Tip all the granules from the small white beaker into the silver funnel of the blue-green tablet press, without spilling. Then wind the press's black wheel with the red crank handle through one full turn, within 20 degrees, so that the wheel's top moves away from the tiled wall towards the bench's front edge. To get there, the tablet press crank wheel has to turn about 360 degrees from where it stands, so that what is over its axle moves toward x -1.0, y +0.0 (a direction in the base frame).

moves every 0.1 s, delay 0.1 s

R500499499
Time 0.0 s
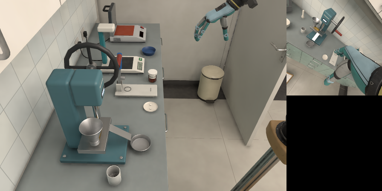C541 R568609463500600500400500502096t515488623i521606624m504606625r487607622l472604602e625523382

R493504496499503499500
R480512492497507496500
R465522485495513494500
R453529479493517492500
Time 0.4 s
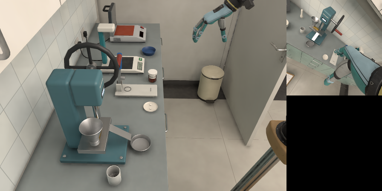C541 R565611461502600498400502506096t515488623i521606624m504606625r487607622l472604602e624524382

R446534473493521492500
R443536469494523493500
R444538466494525495500
R447538463494526497500
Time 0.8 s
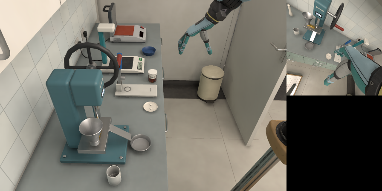C541 R549622453510599489405512527096t515488623i521606624m504606625r487607622l472604602e619524384

R450539461494526498500
R454539460494526500500
R456539459494526502500
R458539457494526504500
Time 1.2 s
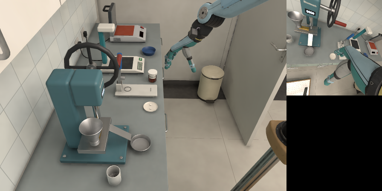C541 R533634441508598480416517552096t515488623i521606624m504606625r487607622l472604602e611525385

R458540455494526505500
R458540453494525507500
R458539451494524508500
R458538449495523510500
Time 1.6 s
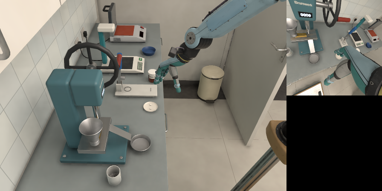C541 R520647427496596473432518571096t515488623i521606624m504606625r487607622l472604602e601528383

R458538448497523511500
R459538447499522512500
R461539447501522513500
R463539448502522514500
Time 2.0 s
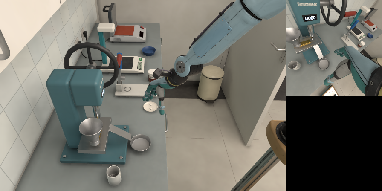C541 R506659411479594472449514585096t515488623i521606624m504606625r487607622l472604602e588532377

R467541450504523514500
R471542452505522515500
R475542455506521516500
R479542458506520517500
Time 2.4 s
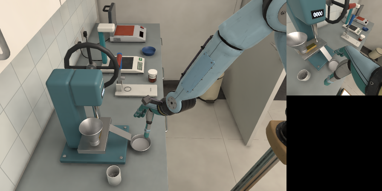C541 R495672396459590483470505595096t515488623i521606624m504606625r487607622l472604602e572540366

R482542461506518519500
R483543463505517521500
R484543464503514523500
R486542465500511525500
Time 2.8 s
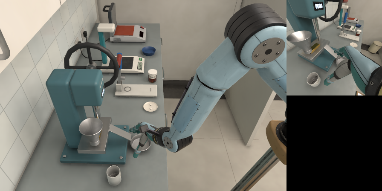C541 R488685384440580498489495599096t515488623i521606624m504606625r487607622l472604602e556555354

R488540467498508525500
R490537470497506524500
R493533474496504522500
R496527477495502519500
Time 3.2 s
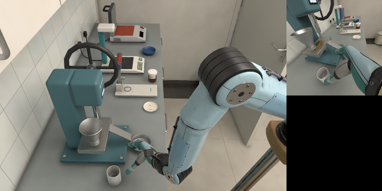C541 R483695376424564503499495600096t515488623i521606624m504606625r487607622l472604602e544573344

R499520484496501513500
R500511490
R500505495499500504500
hold
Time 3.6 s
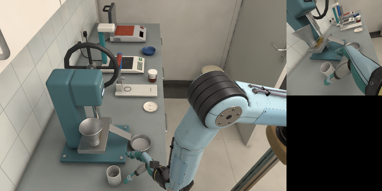C541 R482702370414551502502499600096t515488623i521606624m504606625r487607622l472604602e539585339

hold
R501499500
hold
R495506501t500503501i500497501m500496500r500496500l500497501
R485517502t500507501i500493501m500493500r500493500l500495503
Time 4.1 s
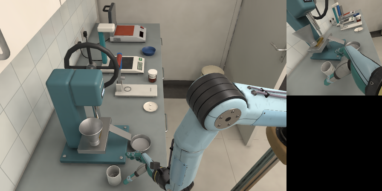C541 R482702369413550502502500600096t515488623i521606624m504606625r487607622l472604602e538586339

R475528503t500510501i500490501m500490500r500490500l500493504
R468534503t500511500i500490500m500489500r500490500l500494503
R467532502t500511500i500490500m500489500r500489500l501494503
R470527502t500511500i500490500m500489500r500489500l501494503
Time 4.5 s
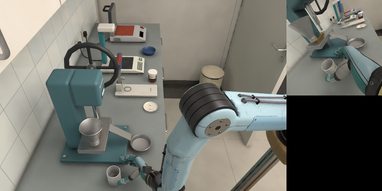C541 R474711370413550502502500600079t515500624i521594625m504594625r488595622l472596606e535593340

R478518502t500511500i500489500m500489500r500489500l500492503
R487510501t500511500i500489500m500489500r500489500l500491502
Rt500511500i500489500m500489500r500489500l500491500
Rt500503500i500499500m500499500r500495500l500493499
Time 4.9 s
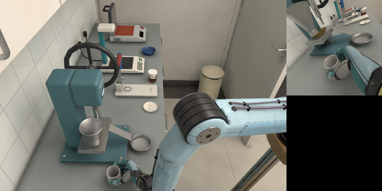C541 R467717370413550502502500600053t515513624i521580626m504581625r488581622l473585610e532601341

Rt500508499i500498499m500500499r500498500l500495498
Rt500515498i500496499m500499499r500498500
Rt500515498i500494499m500497499r500498500
Rt499516498i500491499m500494499l500499500
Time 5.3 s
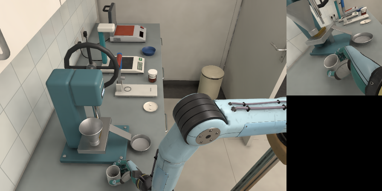C541 R467717370413550502502500600050t516515624i521579625m504581625r488578622l473579609e532602341

Rm500493499l500497500
hold
Rr500497499
hold
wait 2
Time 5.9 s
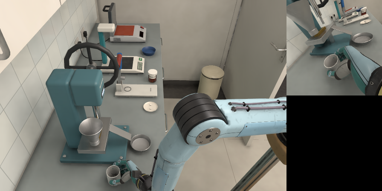C541 R467717370413550502502500600049t516515624i521578625m504580625r487578621l473576609e532602341

hold
hold
R502498500
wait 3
R501496500
R501484501500501499500
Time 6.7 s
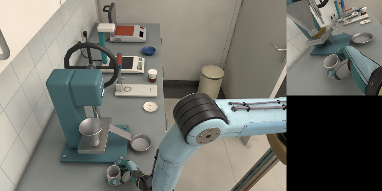C541 R467717370413550502502500600049t515515624i521578625m504580625r487578621l473576609e532601341

R501468501502502498500
R502450503505504496500
R503438505508507494500
R504435507511509490500
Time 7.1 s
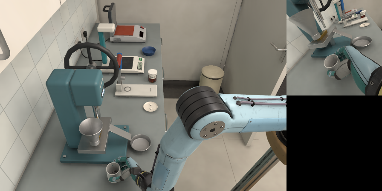C541 R467710370414551504503498600049t515515624i521578625m504580625r487578621l473576609e534595341

R505438509513512487500
R505443509514513485500
R505448509514514484500
R505451509513514483500
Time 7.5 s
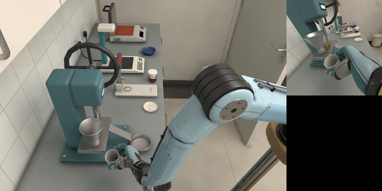C541 R468691374422559520513484598049t515515624i521578625m504580625r487578621l473576609e541579340

R505453509512515482500
R504454510511515481500
R504455510511514481500
R502456512510514480500
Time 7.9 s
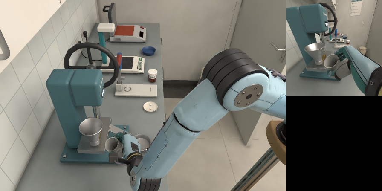C541 R470677377438568540523468592049t515515624i521578625m504580625r487578621l473576609e546571341

R500458513510514480500
R495459516509514480500
R490462518508513480500
R486466520507512480500
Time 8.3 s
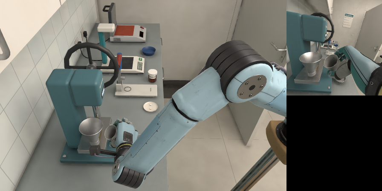C541 R471664382460574555528452583049t515515624i521578625m504580625r487578621l473576609e547569344

R484471521506512481500
R485476519505510484500
R487482516504508487500
R491488511
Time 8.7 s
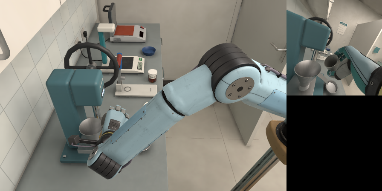C541 R467655387481575563527442577049t515515624i521578625m504580625r487578621l473576609e543573347

hold
hold
hold
hold
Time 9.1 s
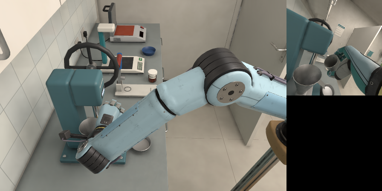C541 R464652391491575566526438574049t515515624i521578625m504580625r487578621l473576609e541576348

hold
hold
hold
hold
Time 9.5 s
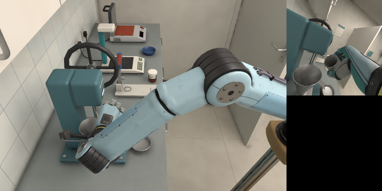C541 R464652391491574566526437574049t515515624i521578625m504580625r487578621l473576609e541576348

hold
Rt498516498i499492500m501495500r501498500
hold
R499499499501501495500
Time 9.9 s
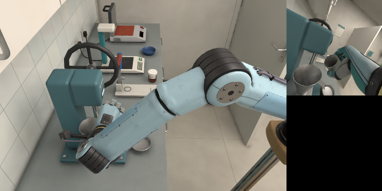C541 R464652391491574566526437574049t515515624i521578625m504580625r487578621l473576609e541576348

R496499499503501490500
R492500498504500484500t501516498m500494499
R490500498505500480500
R489500498506500477500
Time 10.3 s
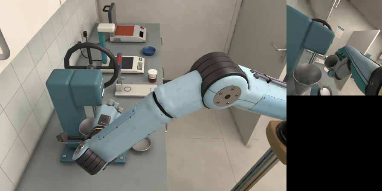C541 R463652391498573568521434572049t514515624i521578626m505580626r488578622l473576609e539579348

R489501498506500475500
R489502498507500474500
R489502498507500474500
R489503498507500474500
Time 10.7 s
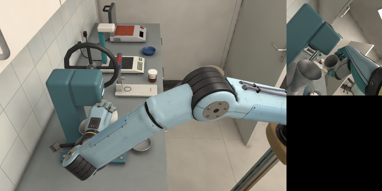C541 R460652390516567573503426567049t514515624i521578626m504580626r488578622l473576609e535588347

R488503498507500474500
R488504498506500474500
R489504499506500475500t502516498
R490503499506499476500
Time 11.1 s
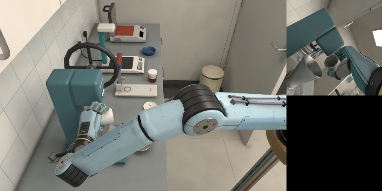C541 R457652390531556577484423562049t514515624i521578626m504580626r488578622l473576609e531600345

R491503500506499477500
R492503499506499479500
R493503500505500480500
R494502499505500482500t500518497i500491498m500493498r500498500l500498500
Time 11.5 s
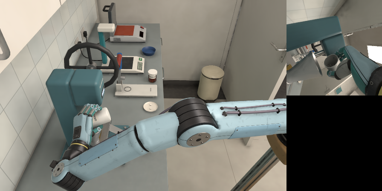C541 R454653390545539580462427557049t516515625i521578626m504580626r488578622l473576609e529610345

R495501500505500483500
R495500499505500483500
R495500499504500483500
R496501499504500483500
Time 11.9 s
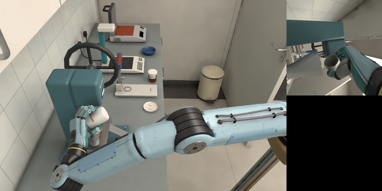C541 R452654390551527582450432553049t516515625i521578625m504579625r488577622l473574609e528617344

R496501499504500483500
R497501499504500485500
R497501499504499486500
R498500500
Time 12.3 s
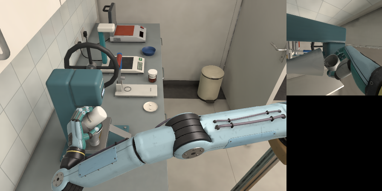C541 R451654389555513583438440550049t516515625i521578625m504579625r488577622l473574609e527622344

hold
R500499500501500498500
hold
hold
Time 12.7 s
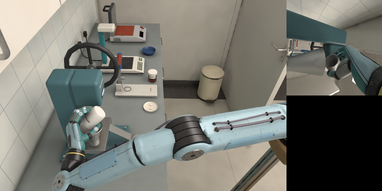C541 R450654389555505583432445548049t516515625i521578625m504579625r488577622l473574609e527623344

hold
hold
hold
hold
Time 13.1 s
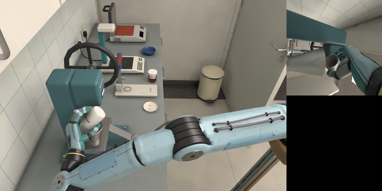C541 R450654389555505583432445548049t516515625i521578625m504579625r488577622l473574609e527624344

hold
R500495495497498504500
R498491488494495509500
R496487480492493514500
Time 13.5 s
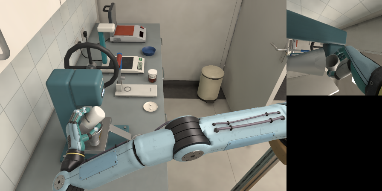C541 R450654389555506583432444548049t516515625i521578625m504579625r488577622l473574609e527623344

R495485475490491518500
R495486472488491520500e509468484
R495486471487490521500
R496489470486491522500
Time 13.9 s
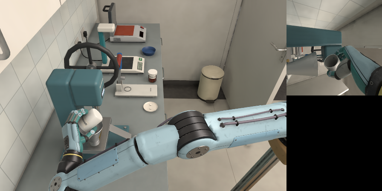C541 R448651382545522586438439549049t516515625i521578625m504579625r488577622l473574609e529615340

R496492471486491522500
R497496472486492522500
R498499474486492522500
R499503475485493522500
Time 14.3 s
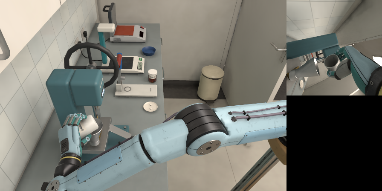C541 R446649374531541586446433552049t516515625i521578625m504579625r488577622l473574609e532605336

R500507477484493521500
R501512479484493521500
R502516481485494522500
R503521483485495522500
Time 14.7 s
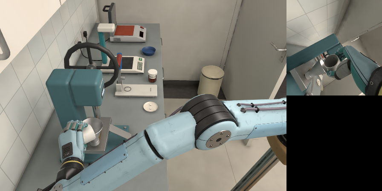C541 R444652366510562578459431560049t516515625i521578625m504579625r488577622l473574609e535597335

R504523486485495522500
R505526489485495522500
R507528491486495523500
R509530494486495523500
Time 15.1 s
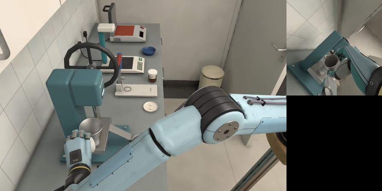C541 R444660360490574567471434569049t516515625i521578625m504579625r488577622l473574609e537591335

R511531496486495523500
R514531499486495523500
R516532502485495523500
R518531504485496523500
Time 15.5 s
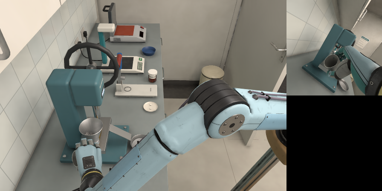C541 R446670358468578554482439577049t516515625i521578625m504579625r488577622l473574609e539587335

R520531506485496522500
R522531509484496521500e504493498
R524531511484496521500e503495498
R525531513483496521500
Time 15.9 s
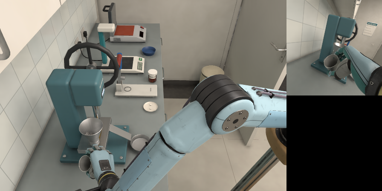C541 R450679359449576542491447585049t516515625i521578625m504579625r488577622l473574609e540584336

R526531515482497520500
R526531516481498519500
R526531517480498519500
R525532517479499518500
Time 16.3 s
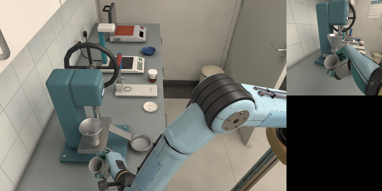C541 R456689363432569526497462593049t516515625i521578625m504579625r488577622l473574609e540584336

R524534517479499517500
R522540515480500516500
R520546513481500514500
R515545509486500510500
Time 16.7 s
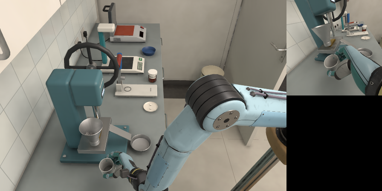C541 R463700368418557509501486599049t516515625i521578625m504579625r488577622l473574609e537588340

R510540506491500506500
R506531503495500503500
R503523501
hold
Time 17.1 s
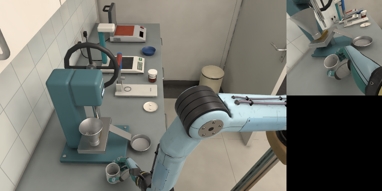C541 R467713370414551502502499600049t516515625i521578625m504579625r488577622l473574609e532598342

R501506500
hold
R501500500
hold
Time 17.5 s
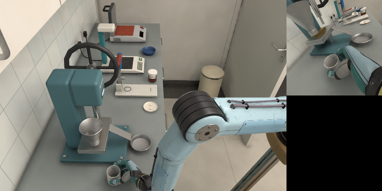C541 R467717370414550502502500600049t516515625i521578625m504579625r488577622l473574609e531601342

hold
Rt500509499i500495500m500497500r500499500
Rt499500500i500499500m500500501r500500501
Rt500499500i500501500m500501500r500501500l500501500
hold
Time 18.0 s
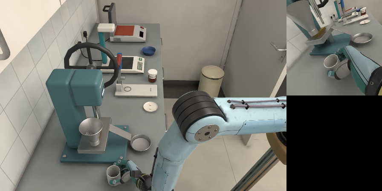C541 R467717370414550502502500600050t516514625i521579625m504580626r488578622l473574609e531601342

Rt501500500i500501500m500501499r500501499l500502500
Rt500499500i500501500m500501500r500502500l500502500
Rt500495500i500505500m500505500r500506500l500506500
Rt499491500i500508500m500508500r500510500l500512500
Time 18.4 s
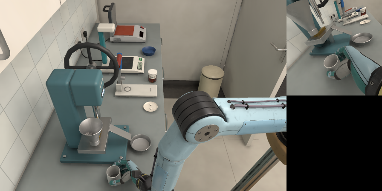C541 R467717370414550502502500600053t516512625i521580625m504581625r488579622l473576609e531601342

Rt499491500i500509500m500509500r500510500l500513500
Rt499495500m500505500
hold
Rl500502499
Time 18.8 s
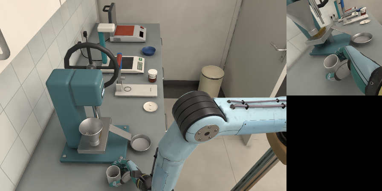C541 R467717370414550502502500600070t515504625i521588625m504589625r488589622l472589609e531601342

R502499500
hold
Rl501500500
Rl501499501
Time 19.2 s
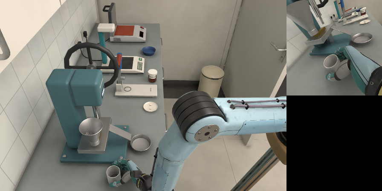C541 R467717370414550502502500600072t515503625i521590625m504590625r488590622l472592608e531601342

hold
Rl499501500
hold
hold
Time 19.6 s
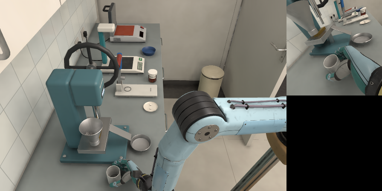C541 R467717370414550502502500600072t515503625i521590625m504590625r488590622l473591609e531601342

R504484501l500501500
R508467502499501500500
R511449506497502499500
R512439512495505498500
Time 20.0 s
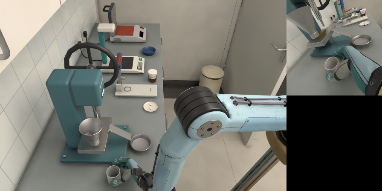C541 R468712370414550502502500600072t515503625i521590625m504590625r488590622l472592608e532598343

R510439524490508496500
R507444534485511495500
R503452540481513494500
R502458543479514494500
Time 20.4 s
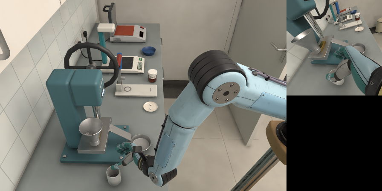C541 R471694378416554504511511599072t515503625i521590625m504590625r488590622l472593608e539578350

R501462544478513495500
R502465545477512496500
R503467546476510498500
R505468548475509499500
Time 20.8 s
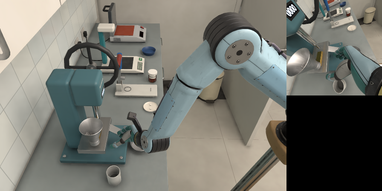C541 R471683391420560502526532591072t515503625i521590625m504590625r488590622l472593608e548562364

R507469550474508501500
R509470551474507502500
R511471553474506505500
R512472554475504507500
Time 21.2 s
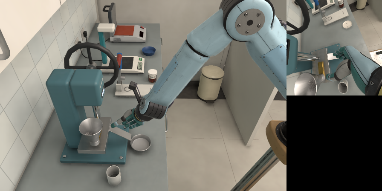C541 R472675405420559494533553578072t515503625i521590625m504590625r488590622l472593608e557552378

R513474552477503508500
R514477548480502509500
R515481543482502509500
R514483539484501509500
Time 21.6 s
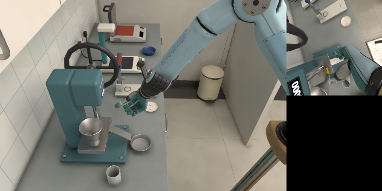C541 R476667422415549483531575559072t515503625i521590625m504590625r488590622l472593608e567547392

R513483535486501510500
R512484532488500510500
R512484533488501511500
R512483534487501512500
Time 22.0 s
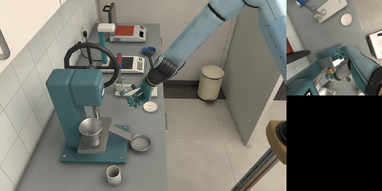C541 R479663431411539478525584547072t515503625i521590625m504590625r488590622l472593608e579547415

R511483536486501514500
R511481540485501516500
R510480543485502519500
R508479545484502521500
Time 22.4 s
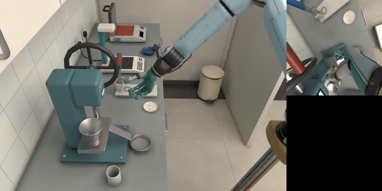C541 R482657444406521474512594532072t515503625i521590625m504590625r488590622l472593608e595554436

R505478546484503522500
R503478547485504523500
R500480546486504523500
R500482544487505522500
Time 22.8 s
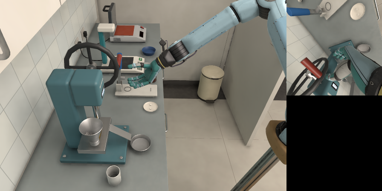C541 R482650456403499475494598517072t515503625i521590625m504590625r488590622l472593608e614571457

R499484541488504520500
R499486535490504518500
R499489528492503514500
R500493518495502510500
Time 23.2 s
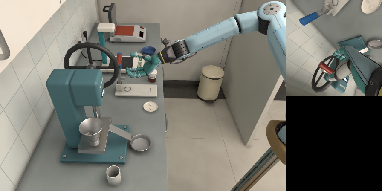C541 R482644471405473482472596504072t515503625i521590625m504590625r488590622l472593608e625591469

hold
hold
hold
hold
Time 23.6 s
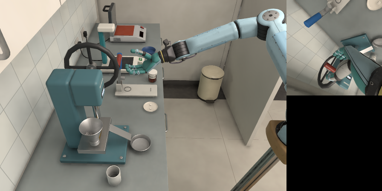C541 R482642475407466484466594501072t515503625i521590625m504590625r488590622l472593608e628600472

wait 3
R500498498
R500498497
hold
hold
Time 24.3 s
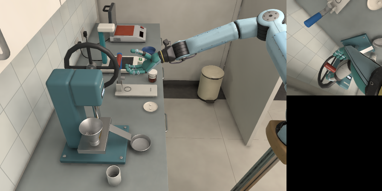C541 R482642475407466484466594501072t515503625i521590625m504590625r488590622l472593608e628600472

hold
hold
R492496497t500502500i500496500m500497500r500497500l500494501
R484493495t500506500i500493500m500493500r500494500l500492501
R476490494t500509500i500490500m500490500r500490500l500493501
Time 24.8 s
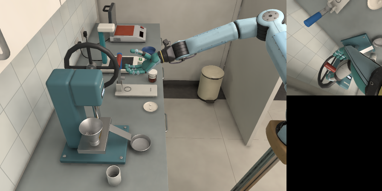C541 R481642474407466484466594501069t515504625i521588625m504589625r488589622l472589609e628600472

R474489493500501500500t500510500i500495500m500495500r500495500l500495500
R475489494t500503500i500495500m500495500r500495500l500496500
R479491495t500503500m500497500r500497500
R486493496i500498500m500499500
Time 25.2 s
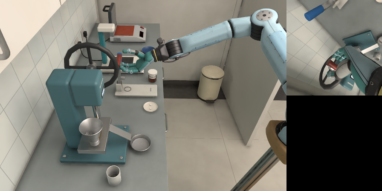C541 R473639473407466485466594501053t515513625i521580625m504581625r488581622l472581609e621599471

Rt500512498i500494499m500497499
Rt500501500i500499500m500499500
Rt500505500i500497500m500497500
Rt500496501i500503501m500500501
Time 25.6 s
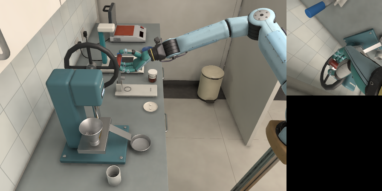C541 R470638472407466485466594501044t515518624i521576625m504578625r488579622l472581609e618599471

Ri500502500m500501500
Rt501505500i500492500m500493500r500492500l500493500
Rt501515501i500492500m500492501r497494502l499488501
Rt503526495i500492500r498491500l499488500
Rt504528493i500495500m500492500r499491499l500488499
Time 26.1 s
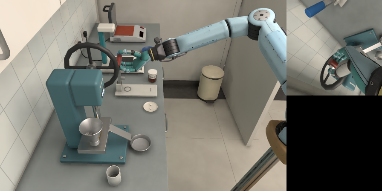C541 R470638472407466485466594501030t516526625i521570625m504571626r486574623l472572610e618599471

Rt504527490m500493499r501489498l501489499
Rt504526488i500495499m500492498r501491499l502489498
Rt503527488i499492499m500490498r501490498l503490497
Ri499490498m500490497l503490497
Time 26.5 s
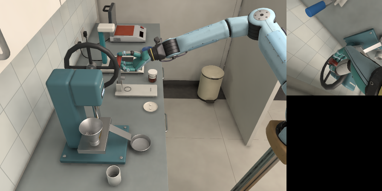C541 R470638472407466485466594501018t518536623i521569626m504569627r486568623l473558608e618598471

Rl504491496
Ri499488497l504491496
Rt503527487l504491495
hold
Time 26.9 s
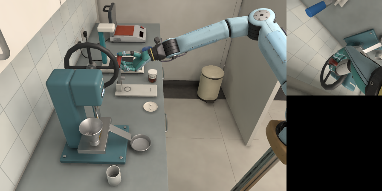C541 R470638472407466485466594502017t517535624i521567626m504568627r486567623l477547603e618599471

hold
R497513498
R491527498
R479541498
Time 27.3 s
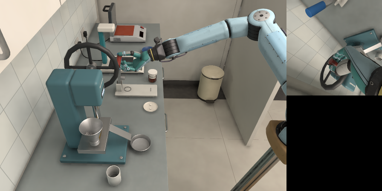C541 R470639472407466485465594502017t517534624i520566626m504567626r486566622l479542600e618599471

R466548497
R454548497i501504500l501498497
R447545498t502522489i502509501r501492498l500501499
R440540498t501514493i503510502r501492497l500503501
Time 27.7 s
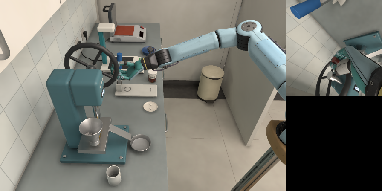C541 R460652472407466484466594501000t519547619i520563625m504560624r486564622l480538597e610612472

R435531499t500510495i501506501r501494498
R432521499t499507497i499500500r501495498
R432509500i499497500l502504503
R437498500
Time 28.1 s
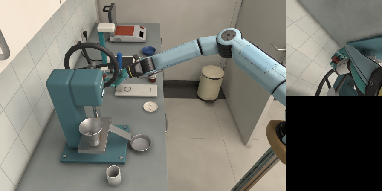C541 R442663472407466483466594502003t518546619i521569626m504559624r487564622l478539597e590618467

R443490500
R450483500
R455478499
R460473499i500499500
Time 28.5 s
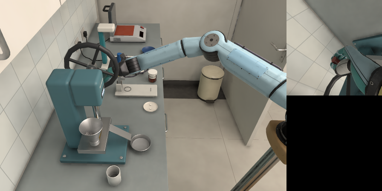C541 R425661472407467483466594501004t517544620i521567626m504559624r487562622l478537596e570616456

R464468498r500497499
R468464498
R471461498t501514494
R475457497t502517491l503503502
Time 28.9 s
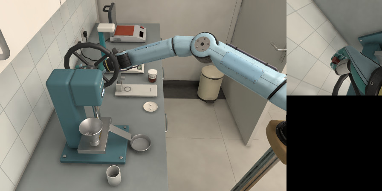C541 R417654473407467483466594501003t517544620i521566626m504559624r487562622l478537596e559612446

R479455497t502518490
R483453497
R486451497
R491449497
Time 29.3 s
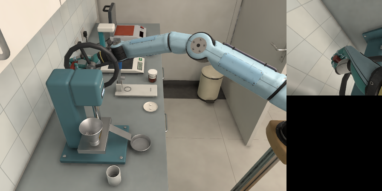C541 R411641473407467483466594502000t518554615i522568626m504560624r486566623l478536595e554609440

R498445497t501508495i499494498l503505503
R508439497t501509494i498491498
R519436496t501510492i498489497
R533436496t501510492i499490498r501492498
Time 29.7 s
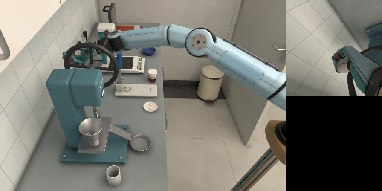C541 R410627472407466484466594501000t519561611i521571626m504561624r487568623l478535594e552602437

R546440496t503515486i499493499r500493498l502504502
R558451496t503517485l502503502
R566463496
R573479496e572449520
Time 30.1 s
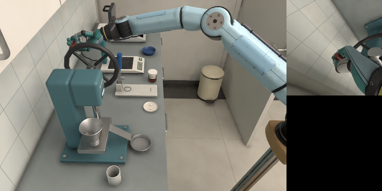C541 R421609472408464484463593501000t519562610i520572626m504561625r486569623l479535594e564585439

R576493496r500493498
R576510496i500494499
R573524496t503519483i500495499r501494499
R566539496t503520483
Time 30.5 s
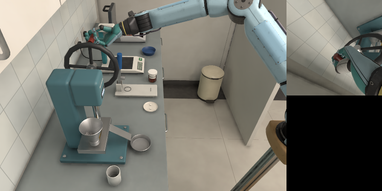C541 R440605471408464485464593501000t519559613i520571626m504561624r486568622l480535595e585572447

R558550496
R545558497
R532560497
R518554498i500498500r500497499l502504503
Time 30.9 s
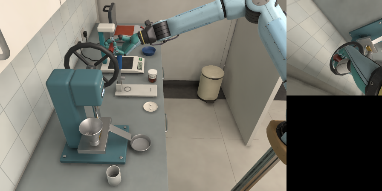C541 R460619471407467484466594501000t519558613i520567625m504559624r487564622l479532593e604575457

R508544498i500497499r500496499
R503529498t503516486i500494499r501493498
Rl501506504
hold
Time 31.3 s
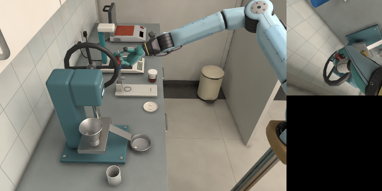C541 R464631471407467484466594501000t519564609i520568625m504559624r487565622l480532592e610588465

hold
hold
hold
Rt498493505i500508500m500507500r500508500l504501500
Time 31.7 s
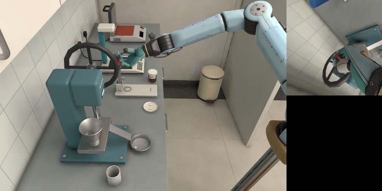C541 R464632471407466484466594501000t519564609i521568625m504559624r487565622l477531592e610590466

Rt497484506i499513501m500506499r500511502
Rt497480508i499513501m501509501r501513502l503501500
R499500500t495473511i499513501m500513504r501513501
R499499500t494470509i500509500m500513503r500513501
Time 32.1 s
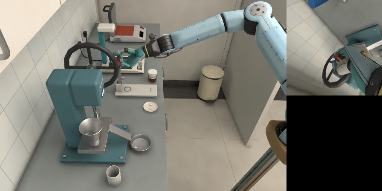C541 R464633470407467484466594501011t517548616i520581626m504567624r487577624l479530591e610591467

Rt494472506i500507500m500513502r500513500
Rt495475503i500505500m500512501r499513499
Rt496480501i500504500m500513501r499513498
Rt497484500i500504500m500512500r499511498
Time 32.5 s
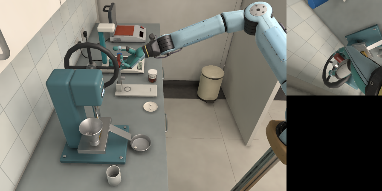C541 R464633470407467485466594501058t510514625i520590626m504584627r487593623l478530591e611591467

Ri500503500m500510499r500508499
Rt499495500i500503500m500510498r500505500
Ri500503500m500510498r500504500
Ri500503500m500510498
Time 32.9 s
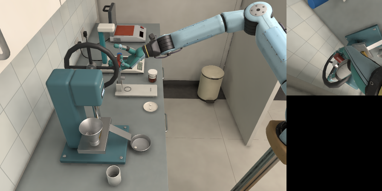C541 R464633470407467485466594501080t507501625i520595626m504598626r487604622l478530591e611591467

Ri500503500m500507498
R502499500i500504500
R513504502i501504499
R528509505i501506499
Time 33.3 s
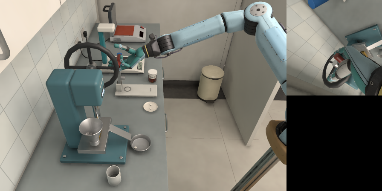C541 R464633471407467485466594501087t507501625i520600626m504606624r487605622l479530591e611591467

R545515510t500498499i501506498
R556518513t499493499i500503500m500500501r500501500
R559519516t499491498i500501500r501501500
R557519517t499492498i500501500
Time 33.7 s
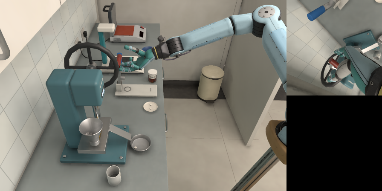C541 R477638474407467485466594501094t507497624i521605624m504607624r487606622l480532592e621595470

R549516516t500495499
R540512513t500496499
R526507508
R515504504i500501500
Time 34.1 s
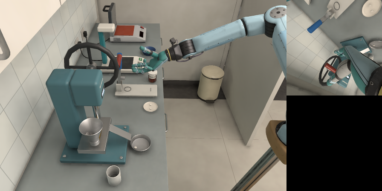C541 R490643479407466485466594501096t506490623i521605624m504606625r487607622l480532592e635596471

hold
hold
hold
hold
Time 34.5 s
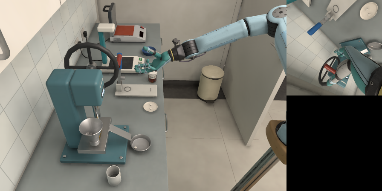C541 R494644481407466485466594501096t506489622i521606624m504606625r488607622l480532592e637596470

hold
hold
hold
hold
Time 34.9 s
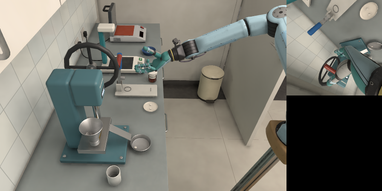C541 R494644481407466485466594501096t506489622i521606624m504606625r488607622l480532592e637596470

hold
hold
hold
hold
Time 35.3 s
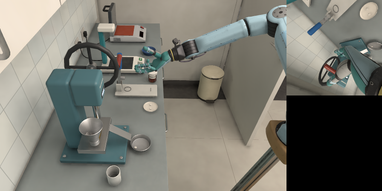C541 R494644481407466485466594501096t506489622i521606624m504606625r488607622l480532592e637596470

done
